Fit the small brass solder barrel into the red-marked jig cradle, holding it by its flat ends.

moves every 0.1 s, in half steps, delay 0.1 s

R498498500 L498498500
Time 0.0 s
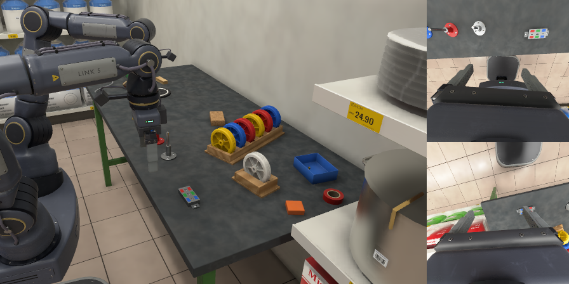C528 R462609425500600500467500594110e397552381 L446613512500600500533500406110e369552524

R498494500 L498494500
R498484500e500486500 L498484500e500486500
R498470500e500468500 L498470500e500470500
R498456500e500458500 L498456500e500458500
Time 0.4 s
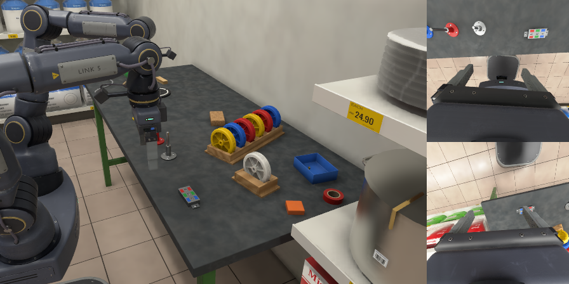C528 R462607425500600500467500594110e397551381 L446610512500600500533500406110e369551524

R496446500e500458500 L498448500e500456500
R498446500e500458500 L498448500e500458500
R498452500e502458500 L498452500e500458500
R498458500e502458500 L498456500e500458500
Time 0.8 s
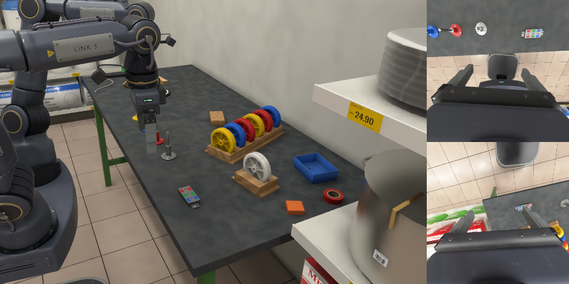C528 R462597425500600500467500594110e397543381 L446600512500600500533500406110e369542523

R498458500e500456500 L498456500e500456500
R498458500e500456500 L496458500e500456500
R498456500e500456500 L496456500e500456500
R498456500e500456500 L498456500e500456500
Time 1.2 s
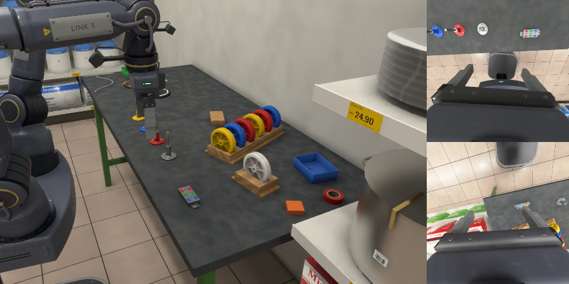C528 R462588425500600500466500594110e397534381 L446591512500600500533500406110e369533523

R496454500e500456500 L498456500e502456500
R496454500e500456500 L498456500e502456500
R498462500e500458500 L498462500e500458500
R498474500e500462500 L498472500e500462500
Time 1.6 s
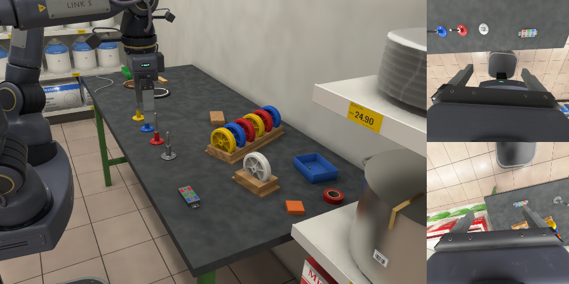C528 R462579425500600500467500594110e397525381 L446582512500600500533500406110e369524523

hold
hold
hold
hold
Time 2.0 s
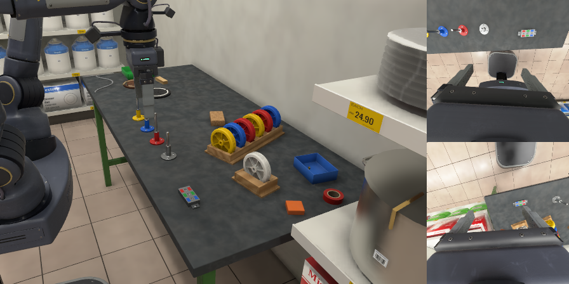C528 R462577425500600500467500594110e397520381 L446580512500600500534500406110e369519523

hold
B501500500
B507500503
B518500507
B532500511
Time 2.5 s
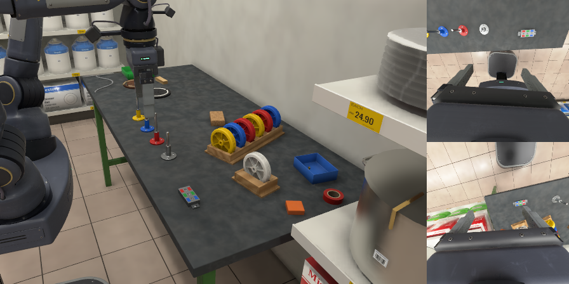C528 R462577425500600500466500594110e398520382 L446580512500600500534500406110e369519524

B543500515
L504502502 B553500519
B560500522
B566500524
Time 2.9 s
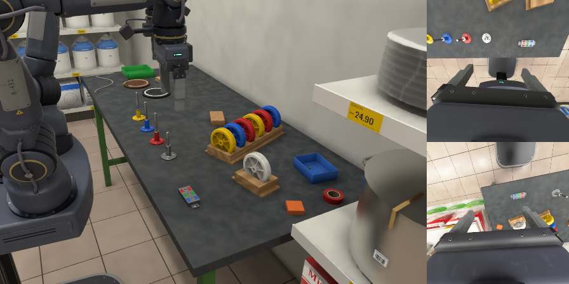C528 R479577435500600500462500593110e416520389 L459580521500600500538500407110e382519530

B568500525
B566500524
B565500523
B558500521
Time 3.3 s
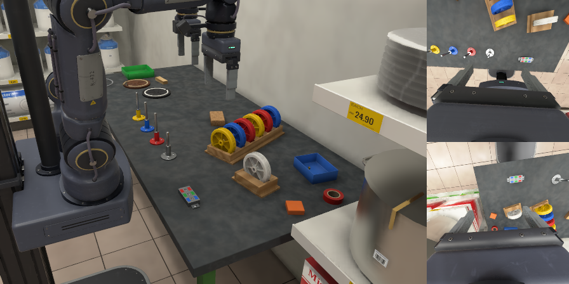C528 R506577454500600500456500590110e446520403 L480580538500600500544500410110e402519541

B551500518
B541500515
B528500510
B515500506
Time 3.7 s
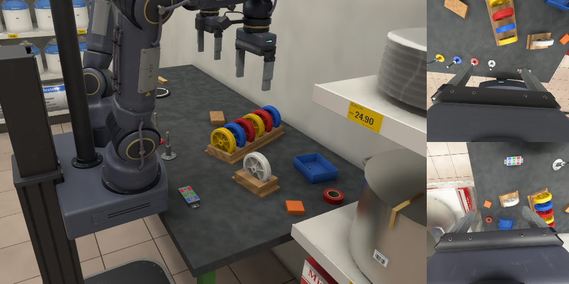C528 R526577470500600500451500587110e468520415 L496580553500600500549500413110e417519551

hold
hold
hold
hold
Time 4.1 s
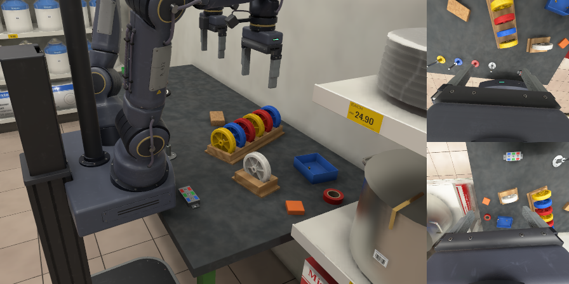C528 R528577472500600500450500587110e472520418 L497580555500600500550500413110e419519553

hold
hold
hold
R514516508500512500482
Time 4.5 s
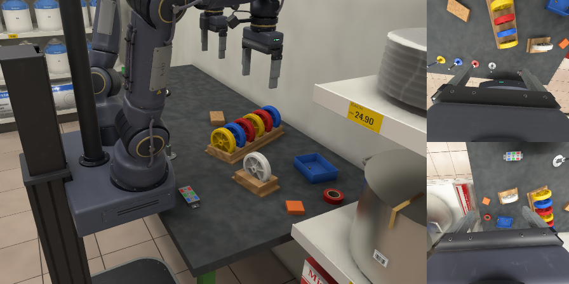C528 R529577473500600500450500587110e472520418 L498580555500600500550500413110e419519553

R534536517500524500464
R553556527500536500500
R563562528500542500460
R567570532500548500460
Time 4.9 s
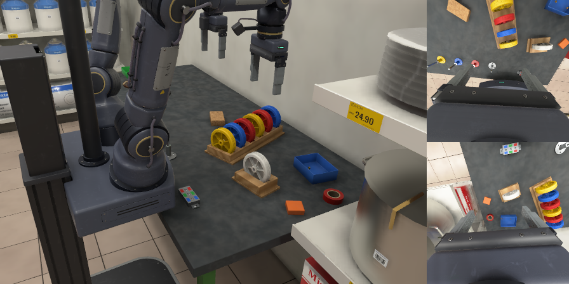C528 R535583476500600500464500593100e478520422 L498580555500600500550500413110e419519553

R569570532500548498460
R569570534500548498467
R567568532500548498463
R569572534502548498500
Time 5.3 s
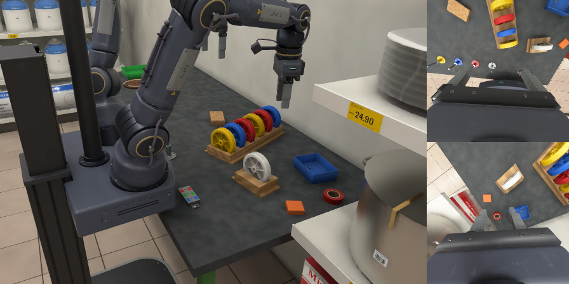C528 R549598482499600499497501600042e493524431 L498580555500600500550500413110e419519553

R569572534502548498500
R569568532500548498500
R569568532500548498500
R569570534500548498500
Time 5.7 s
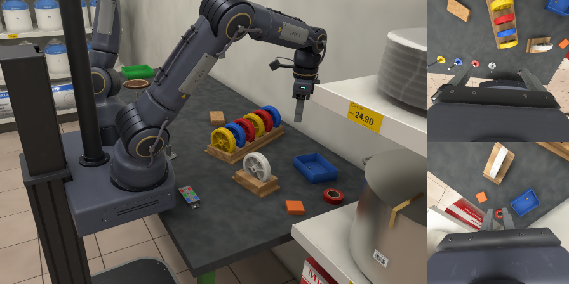C528 R564613489499600500531501595020e506532441 L498580555500600500550500413110e419519553

R569570532502548498500
R565572532502548498500
R563576530500548498500
R555582527500548498500
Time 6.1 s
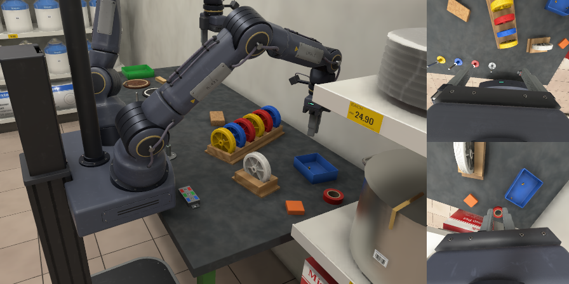C528 R578628496499600500561500579020e518544453 L498580555500600500550500413110e419519553

R547588523502548498500
R538592517502546498500
R530594515500546498500
R520578511500538498500
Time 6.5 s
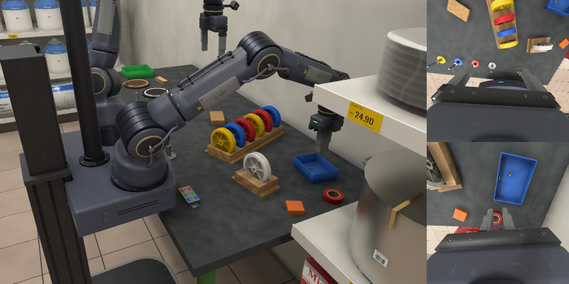C528 R589646500500600500584500554020e526559462 L498580555500600500550500413110e419519553

R512556508500528500500
R508534504502516500500
R504516500502508498500
R500504500
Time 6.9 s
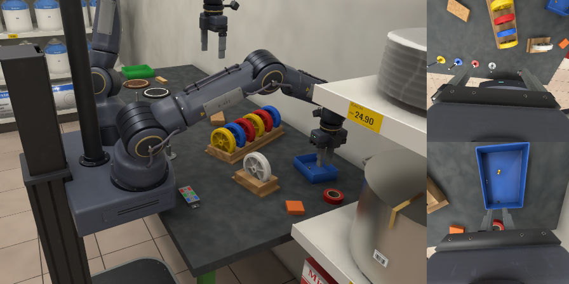C528 R593660502499600500594501535020e530569467 L498580555500600500550500413110e419519553

hold
R498498500500500500500
hold
hold
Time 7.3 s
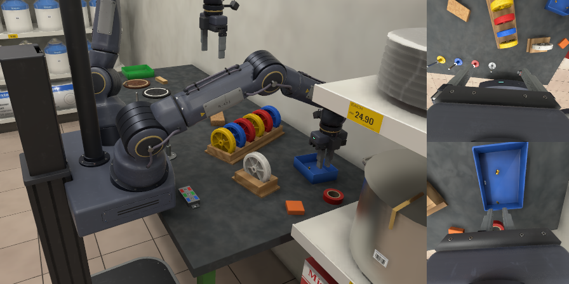C528 R593660503500600500594500533020e530569467 L498580555500600500550500413110e419519553

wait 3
R496496500
hold
hold
R498498498
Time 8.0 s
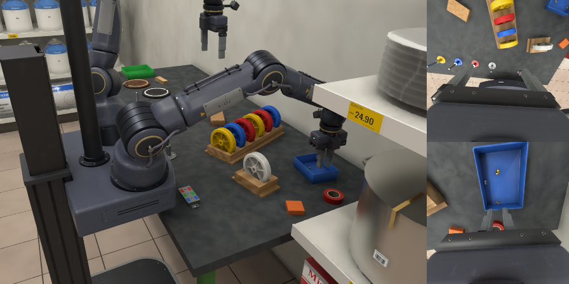C528 R593660503500600500594500533020e530569467 L498580555500600500550500413110e419519553

hold
R500498500
R502504510
R505510522
R507520530 L498500500
R509528532
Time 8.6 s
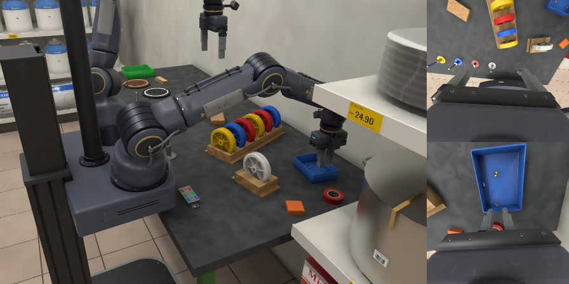C528 R593661505500600500594500533020e530572469 L498580555500600500550500413110e419519553

R507538522
R502544508
R500538498
R498528498
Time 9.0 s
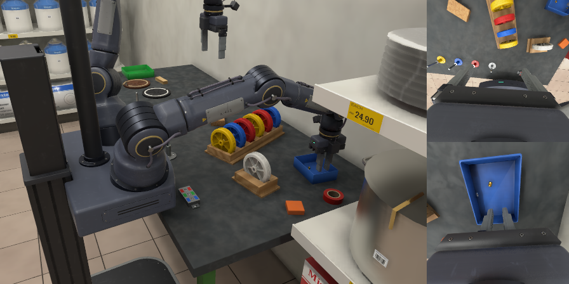C528 R595669509500600500594500533020e532581473 L498580555500600500550500413110e419519553

R498514498
R498508498
hold
hold
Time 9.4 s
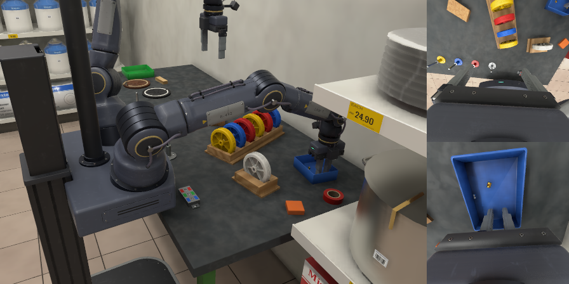C528 R595673509500600500594500533020e532584473 L498580555500600500550500413110e419519553

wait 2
R498500500
R498504500
R498506500
R498506498
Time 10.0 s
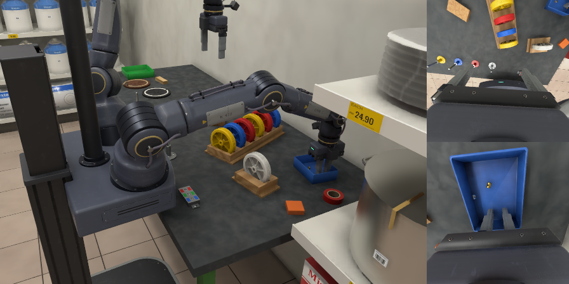C528 R595674509500600500594500533020e532584473 L498580555500600500550500413110e419519553

R498504498
R496506500
R498498500
hold
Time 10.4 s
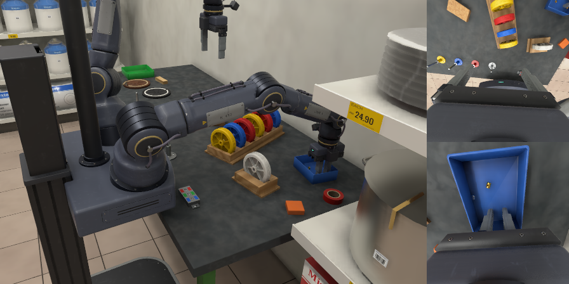C528 R595675509500600500594500533020e532585473 L498580555500600500550500413110e419519553

hold
hold
hold
hold
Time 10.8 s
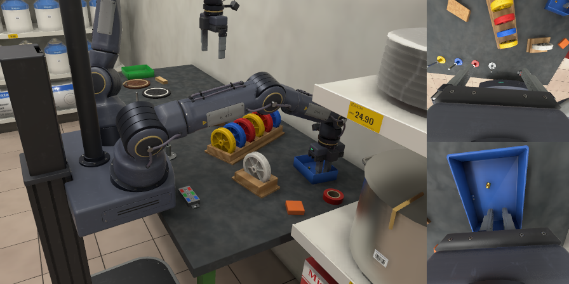C528 R595675509500600500594500533020e532585473 L498580555500600500550500413110e419519553

hold
hold
R498496498
R496492498
R494492492
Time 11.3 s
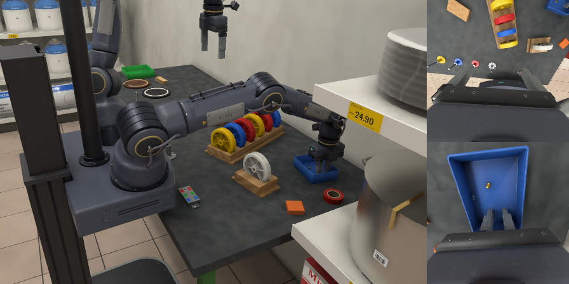C528 R595675509500600500594500533020e532585473 L498580555500600500550500413110e419519553

R492496486
R490498482
R490498484
R492498488
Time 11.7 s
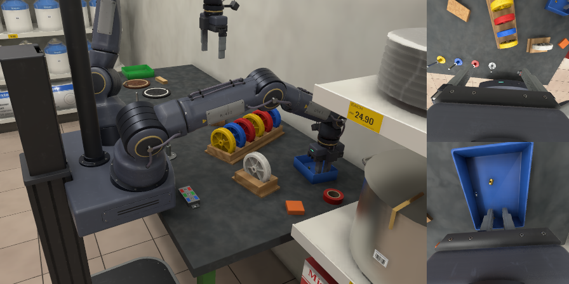C528 R594674507500600500594500533020e532581471 L498580555500600500550500413110e419519553

R494498494
R490498498
R488498500
R486498498
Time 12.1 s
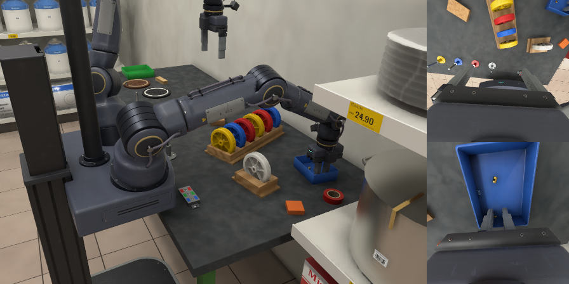C528 R593674505500600500594500533020e532579470 L498580555500600500550500413110e419519553

R488498496
R492498492
R498498490
R502498488
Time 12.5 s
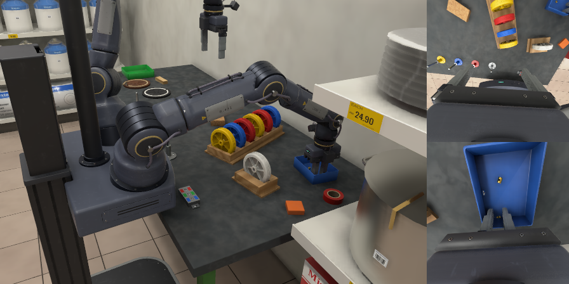C528 R591674505500600500594500533020e532577470 L498580555500600500550500413110e419519553

R502498490
hold
hold
hold
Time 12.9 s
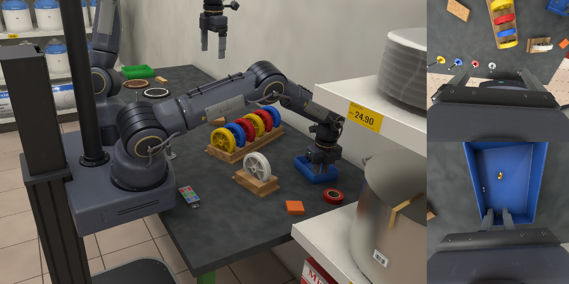C528 R591674503500600500594500533020e532576469 L498580555500600500550500413110e419519553

hold
hold
hold
R498498498500500500495
hold
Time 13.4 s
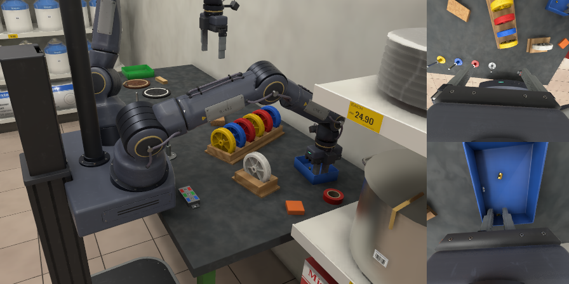C528 R591674503500600500594500533020e532576469 L498580555500600500550500413110e419519553

hold
hold
R498498500500500500495
hold
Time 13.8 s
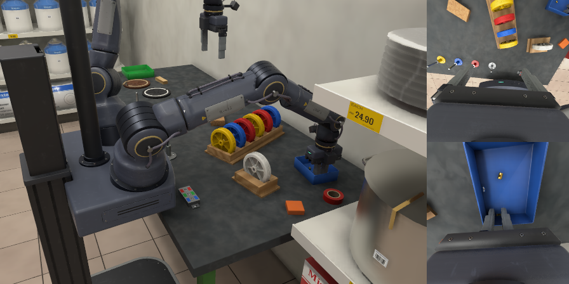C528 R591674503500600500594500533015e532576469 L498580555500600500550500413110e419519553

R498498500500500500497
hold
hold
hold
R498498500500500500497
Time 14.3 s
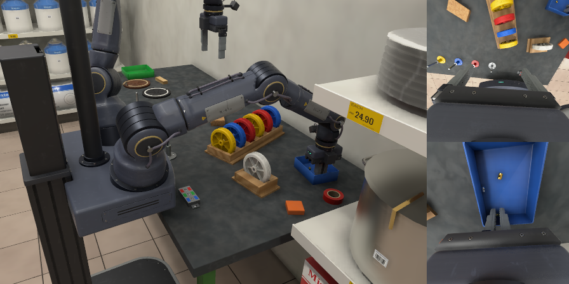C528 R591674503500600500594500533008e532577469 L498580555500600500550500413110e419519553

hold
hold
R496474502
R494446506
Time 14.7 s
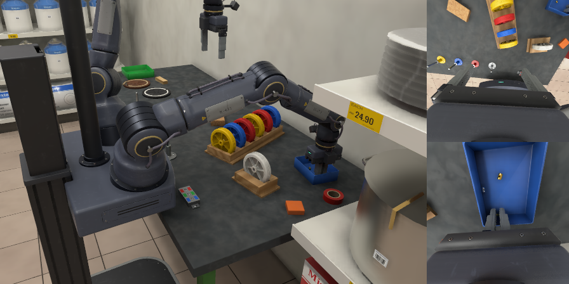C528 R591674503500600500594500533008e532577469 L498580555500600500550500413110e419519553

R496414508
R496400504
R498392500500504500500
R494390500500508500500
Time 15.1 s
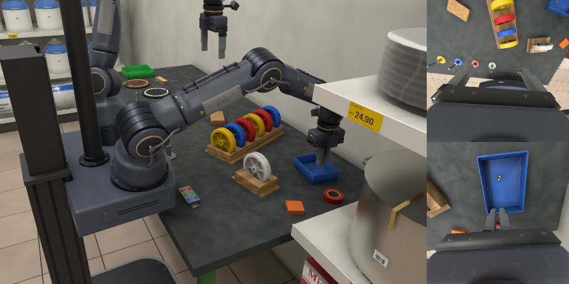C528 R591656504500600500594500533008e529568468 L498580555500600500550500413110e419519553

R482396498500522500500
R464404497500536500500
R438426494500542500500
R414452492500542500500
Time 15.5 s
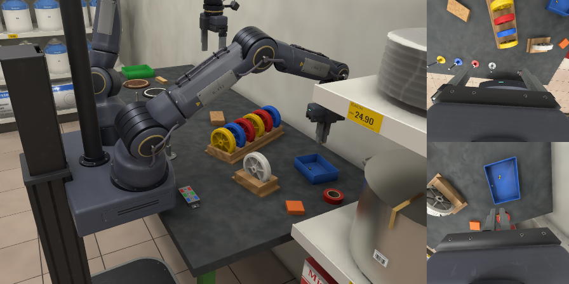C528 R586636504500600501599499515008e523555466 L498580555500600500550500413110e419519553

R398476491500544500500
R392490489498544502500e441434480
R390498489498544502500
R392500491500544500500
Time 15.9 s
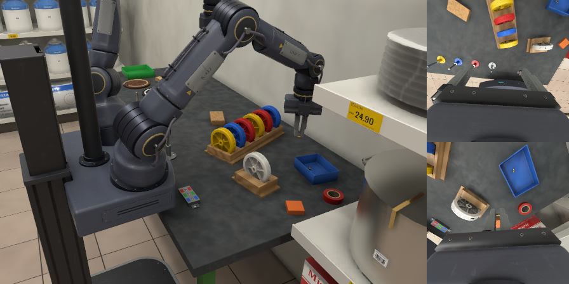C528 R566631502500600500599500484008e510538462 L498580555500600500550500413110e419519553

R390498491500544500500
R390498491500544502500
R392498491500544502500
R394500491500544500500e428464502
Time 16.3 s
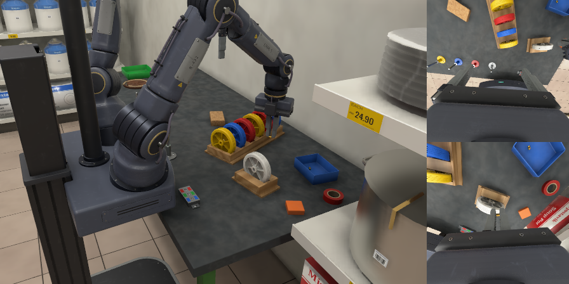C528 R543632501500600500589500454008e497528459 L498580555500600500550500413110e419519553

R396502489500542500500e415468520
R400504491500540500500e401474545
R406520493500540502500e398488567
R410538494500540502500e398504583
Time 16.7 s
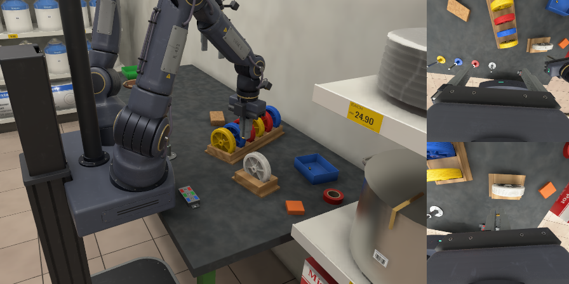C528 R522633499500600500571500430008e480521462 L498580555500600500550500413110e419519553

R426564494498542500500e426522590
R446584493498540500500e466534591
R466582495500528500500e496536576
R476566497e508532556
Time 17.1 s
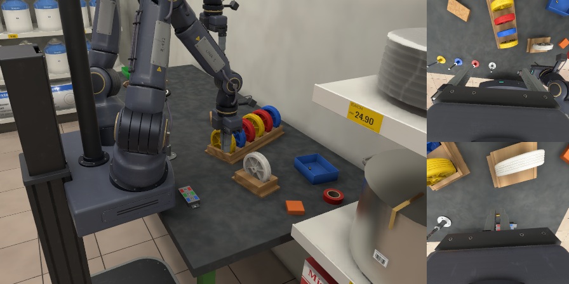C528 R509647498500600499549500413008e465524479 L498580555500600500550500413110e419519553

R484538496e507520532
R492514498500500500500
hold
hold
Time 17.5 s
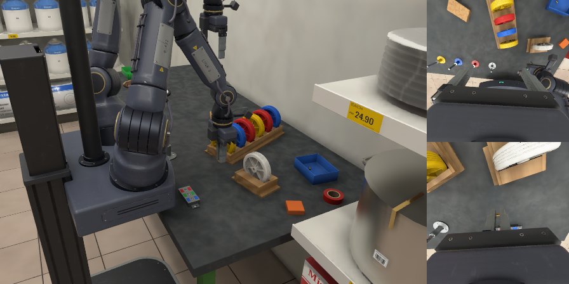C528 R506654498500600500546500411008e466529487 L498580555500600500550500413110e419519553

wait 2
B498500500
B489500500
B474500500
B458500500
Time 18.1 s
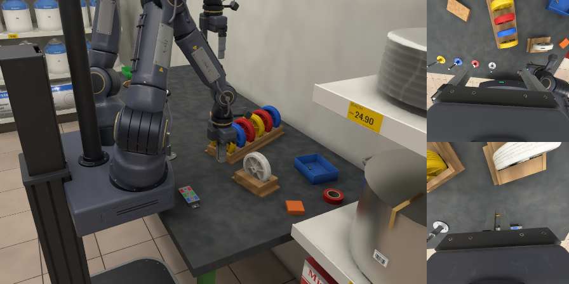C528 R506654498500600500546500411008e465529487 L497581555500600500550500413110e418519552

B448500500
B443500500
B448500500
B456500500
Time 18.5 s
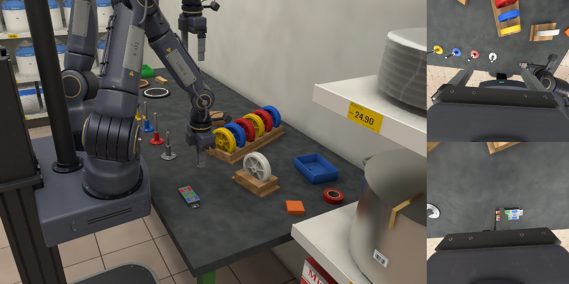C528 R487653487500600500546500411008e447529477 L478580544500600500549500413110e400519543

B471500500
hold
hold
hold
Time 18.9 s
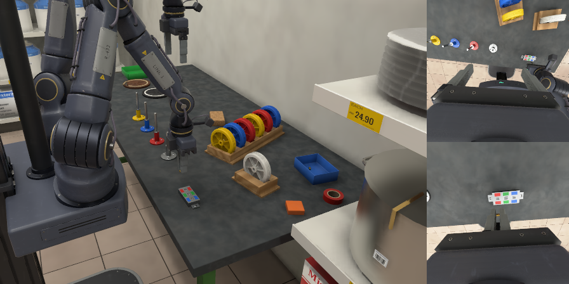C528 R476653481500600500546500411008e436529471 L467580538500600500550500413110e390519536

R500500498
hold
hold
hold
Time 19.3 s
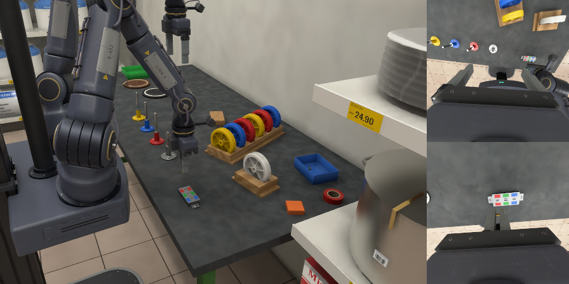C528 R477654481500600500546500411008e437529471 L468580539500600500550500413110e390519536

hold
R502516500e506512518
R504534502e515526536
R508552504e525542549
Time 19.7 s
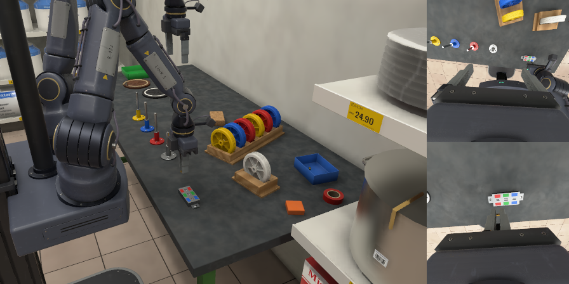C528 R477655481500600500546500411008e437530472 L468580538500600500550500413110e390519536

R510560504e535544545
R508554502
R504542502
R502528500
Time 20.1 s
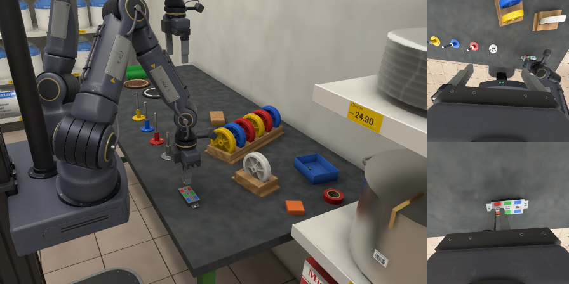C528 R479666482500600499546499411008e444538481 L468580539500600500550500413110e390519536

R500516500
hold
hold
R500500498
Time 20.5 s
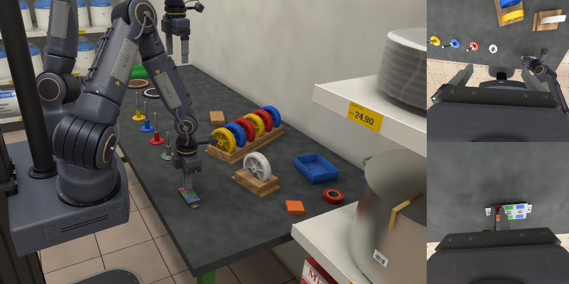C528 R480671483500600500546500411008e447540482 L468580538500600500550500413110e390519536

hold
hold
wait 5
R500500498
R500502498
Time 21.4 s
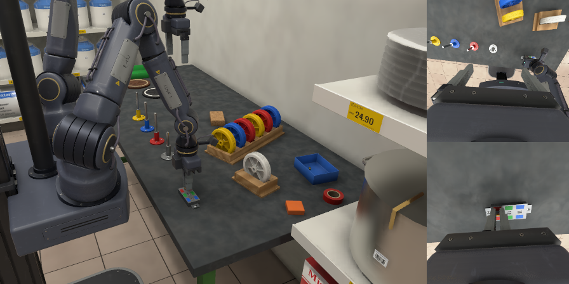C528 R480671482500600500546500411008e448541482 L468580538500600500550500413110e390519536

hold
R498502498
R498502498
R498504498
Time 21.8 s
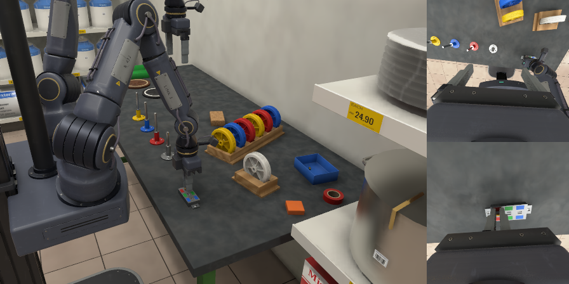C528 R480671482500600500546500411008e448541482 L468580538500600500550500413110e390519536

hold
R500502498
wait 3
R498502498
hold
hold
R500500498
hold
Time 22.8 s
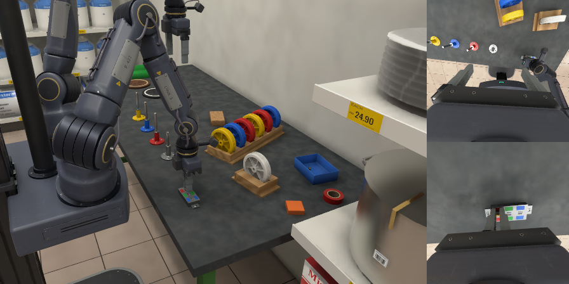C528 R480672482500600500546500411008e449541482 L468580539500600500550500413110e390519536

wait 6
R498498498500500500512
hold
hold
R500500498
R500498500
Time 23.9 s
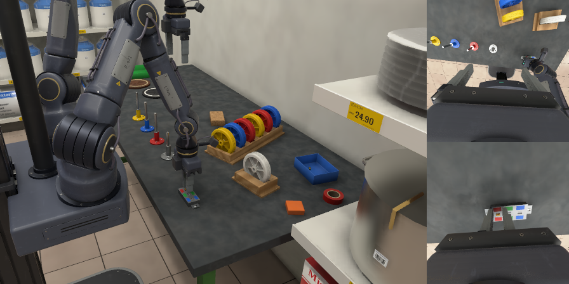C528 R480672482500600500546500411020e449541482 L468580538500600500550500413110e390519536

R498492500
R498482498500500500510
R498460498
R498436498500500500510
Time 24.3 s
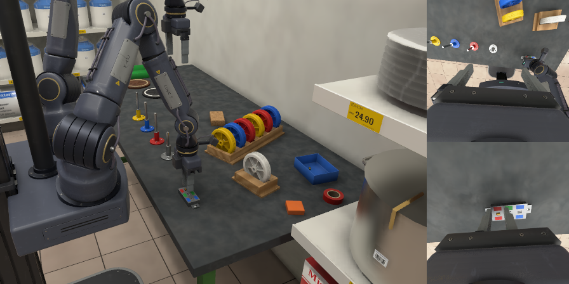C528 R480670482500600500546500411030e447540482 L468580539500600500550500413110e390519536

R498412498e421462476
R498408498e413468478
R498420500e424482486
R500446498e446494495
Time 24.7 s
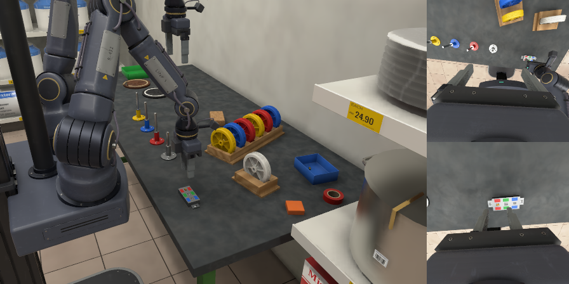C528 R480654482500600500546500411040e433533477 L468580538500600500550500413110e390519536

R500472498e470500503
hold
hold
hold
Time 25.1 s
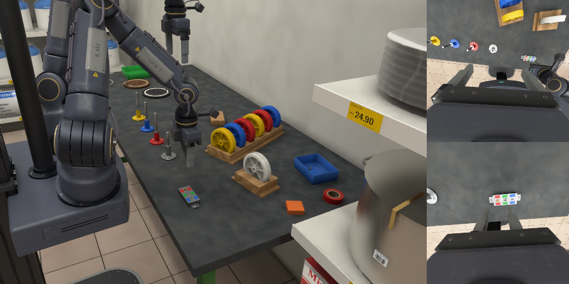C528 R480647482500600500546500411040e425532476 L468580539500600500550500413110e390519536

hold
hold
hold
hold
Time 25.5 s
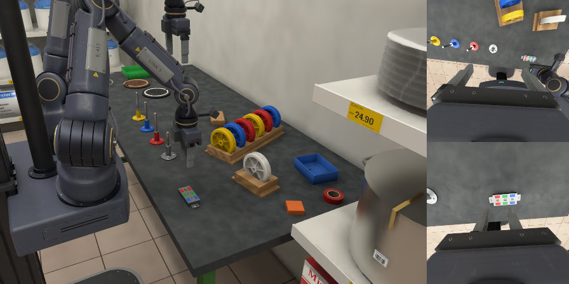C528 R480647482500600500546500411040e426532477 L468580539500600500550500413110e390519536

hold
hold
hold
hold
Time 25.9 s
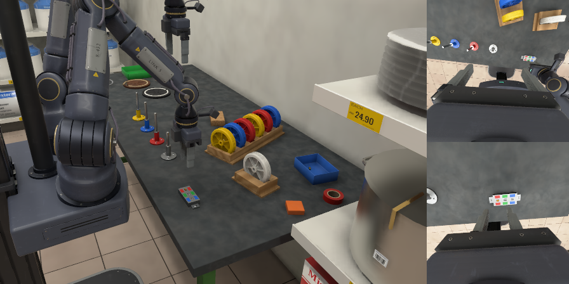C528 R480647482500600499546500411040e426532477 L468580538500600500550500413110e390519536

done
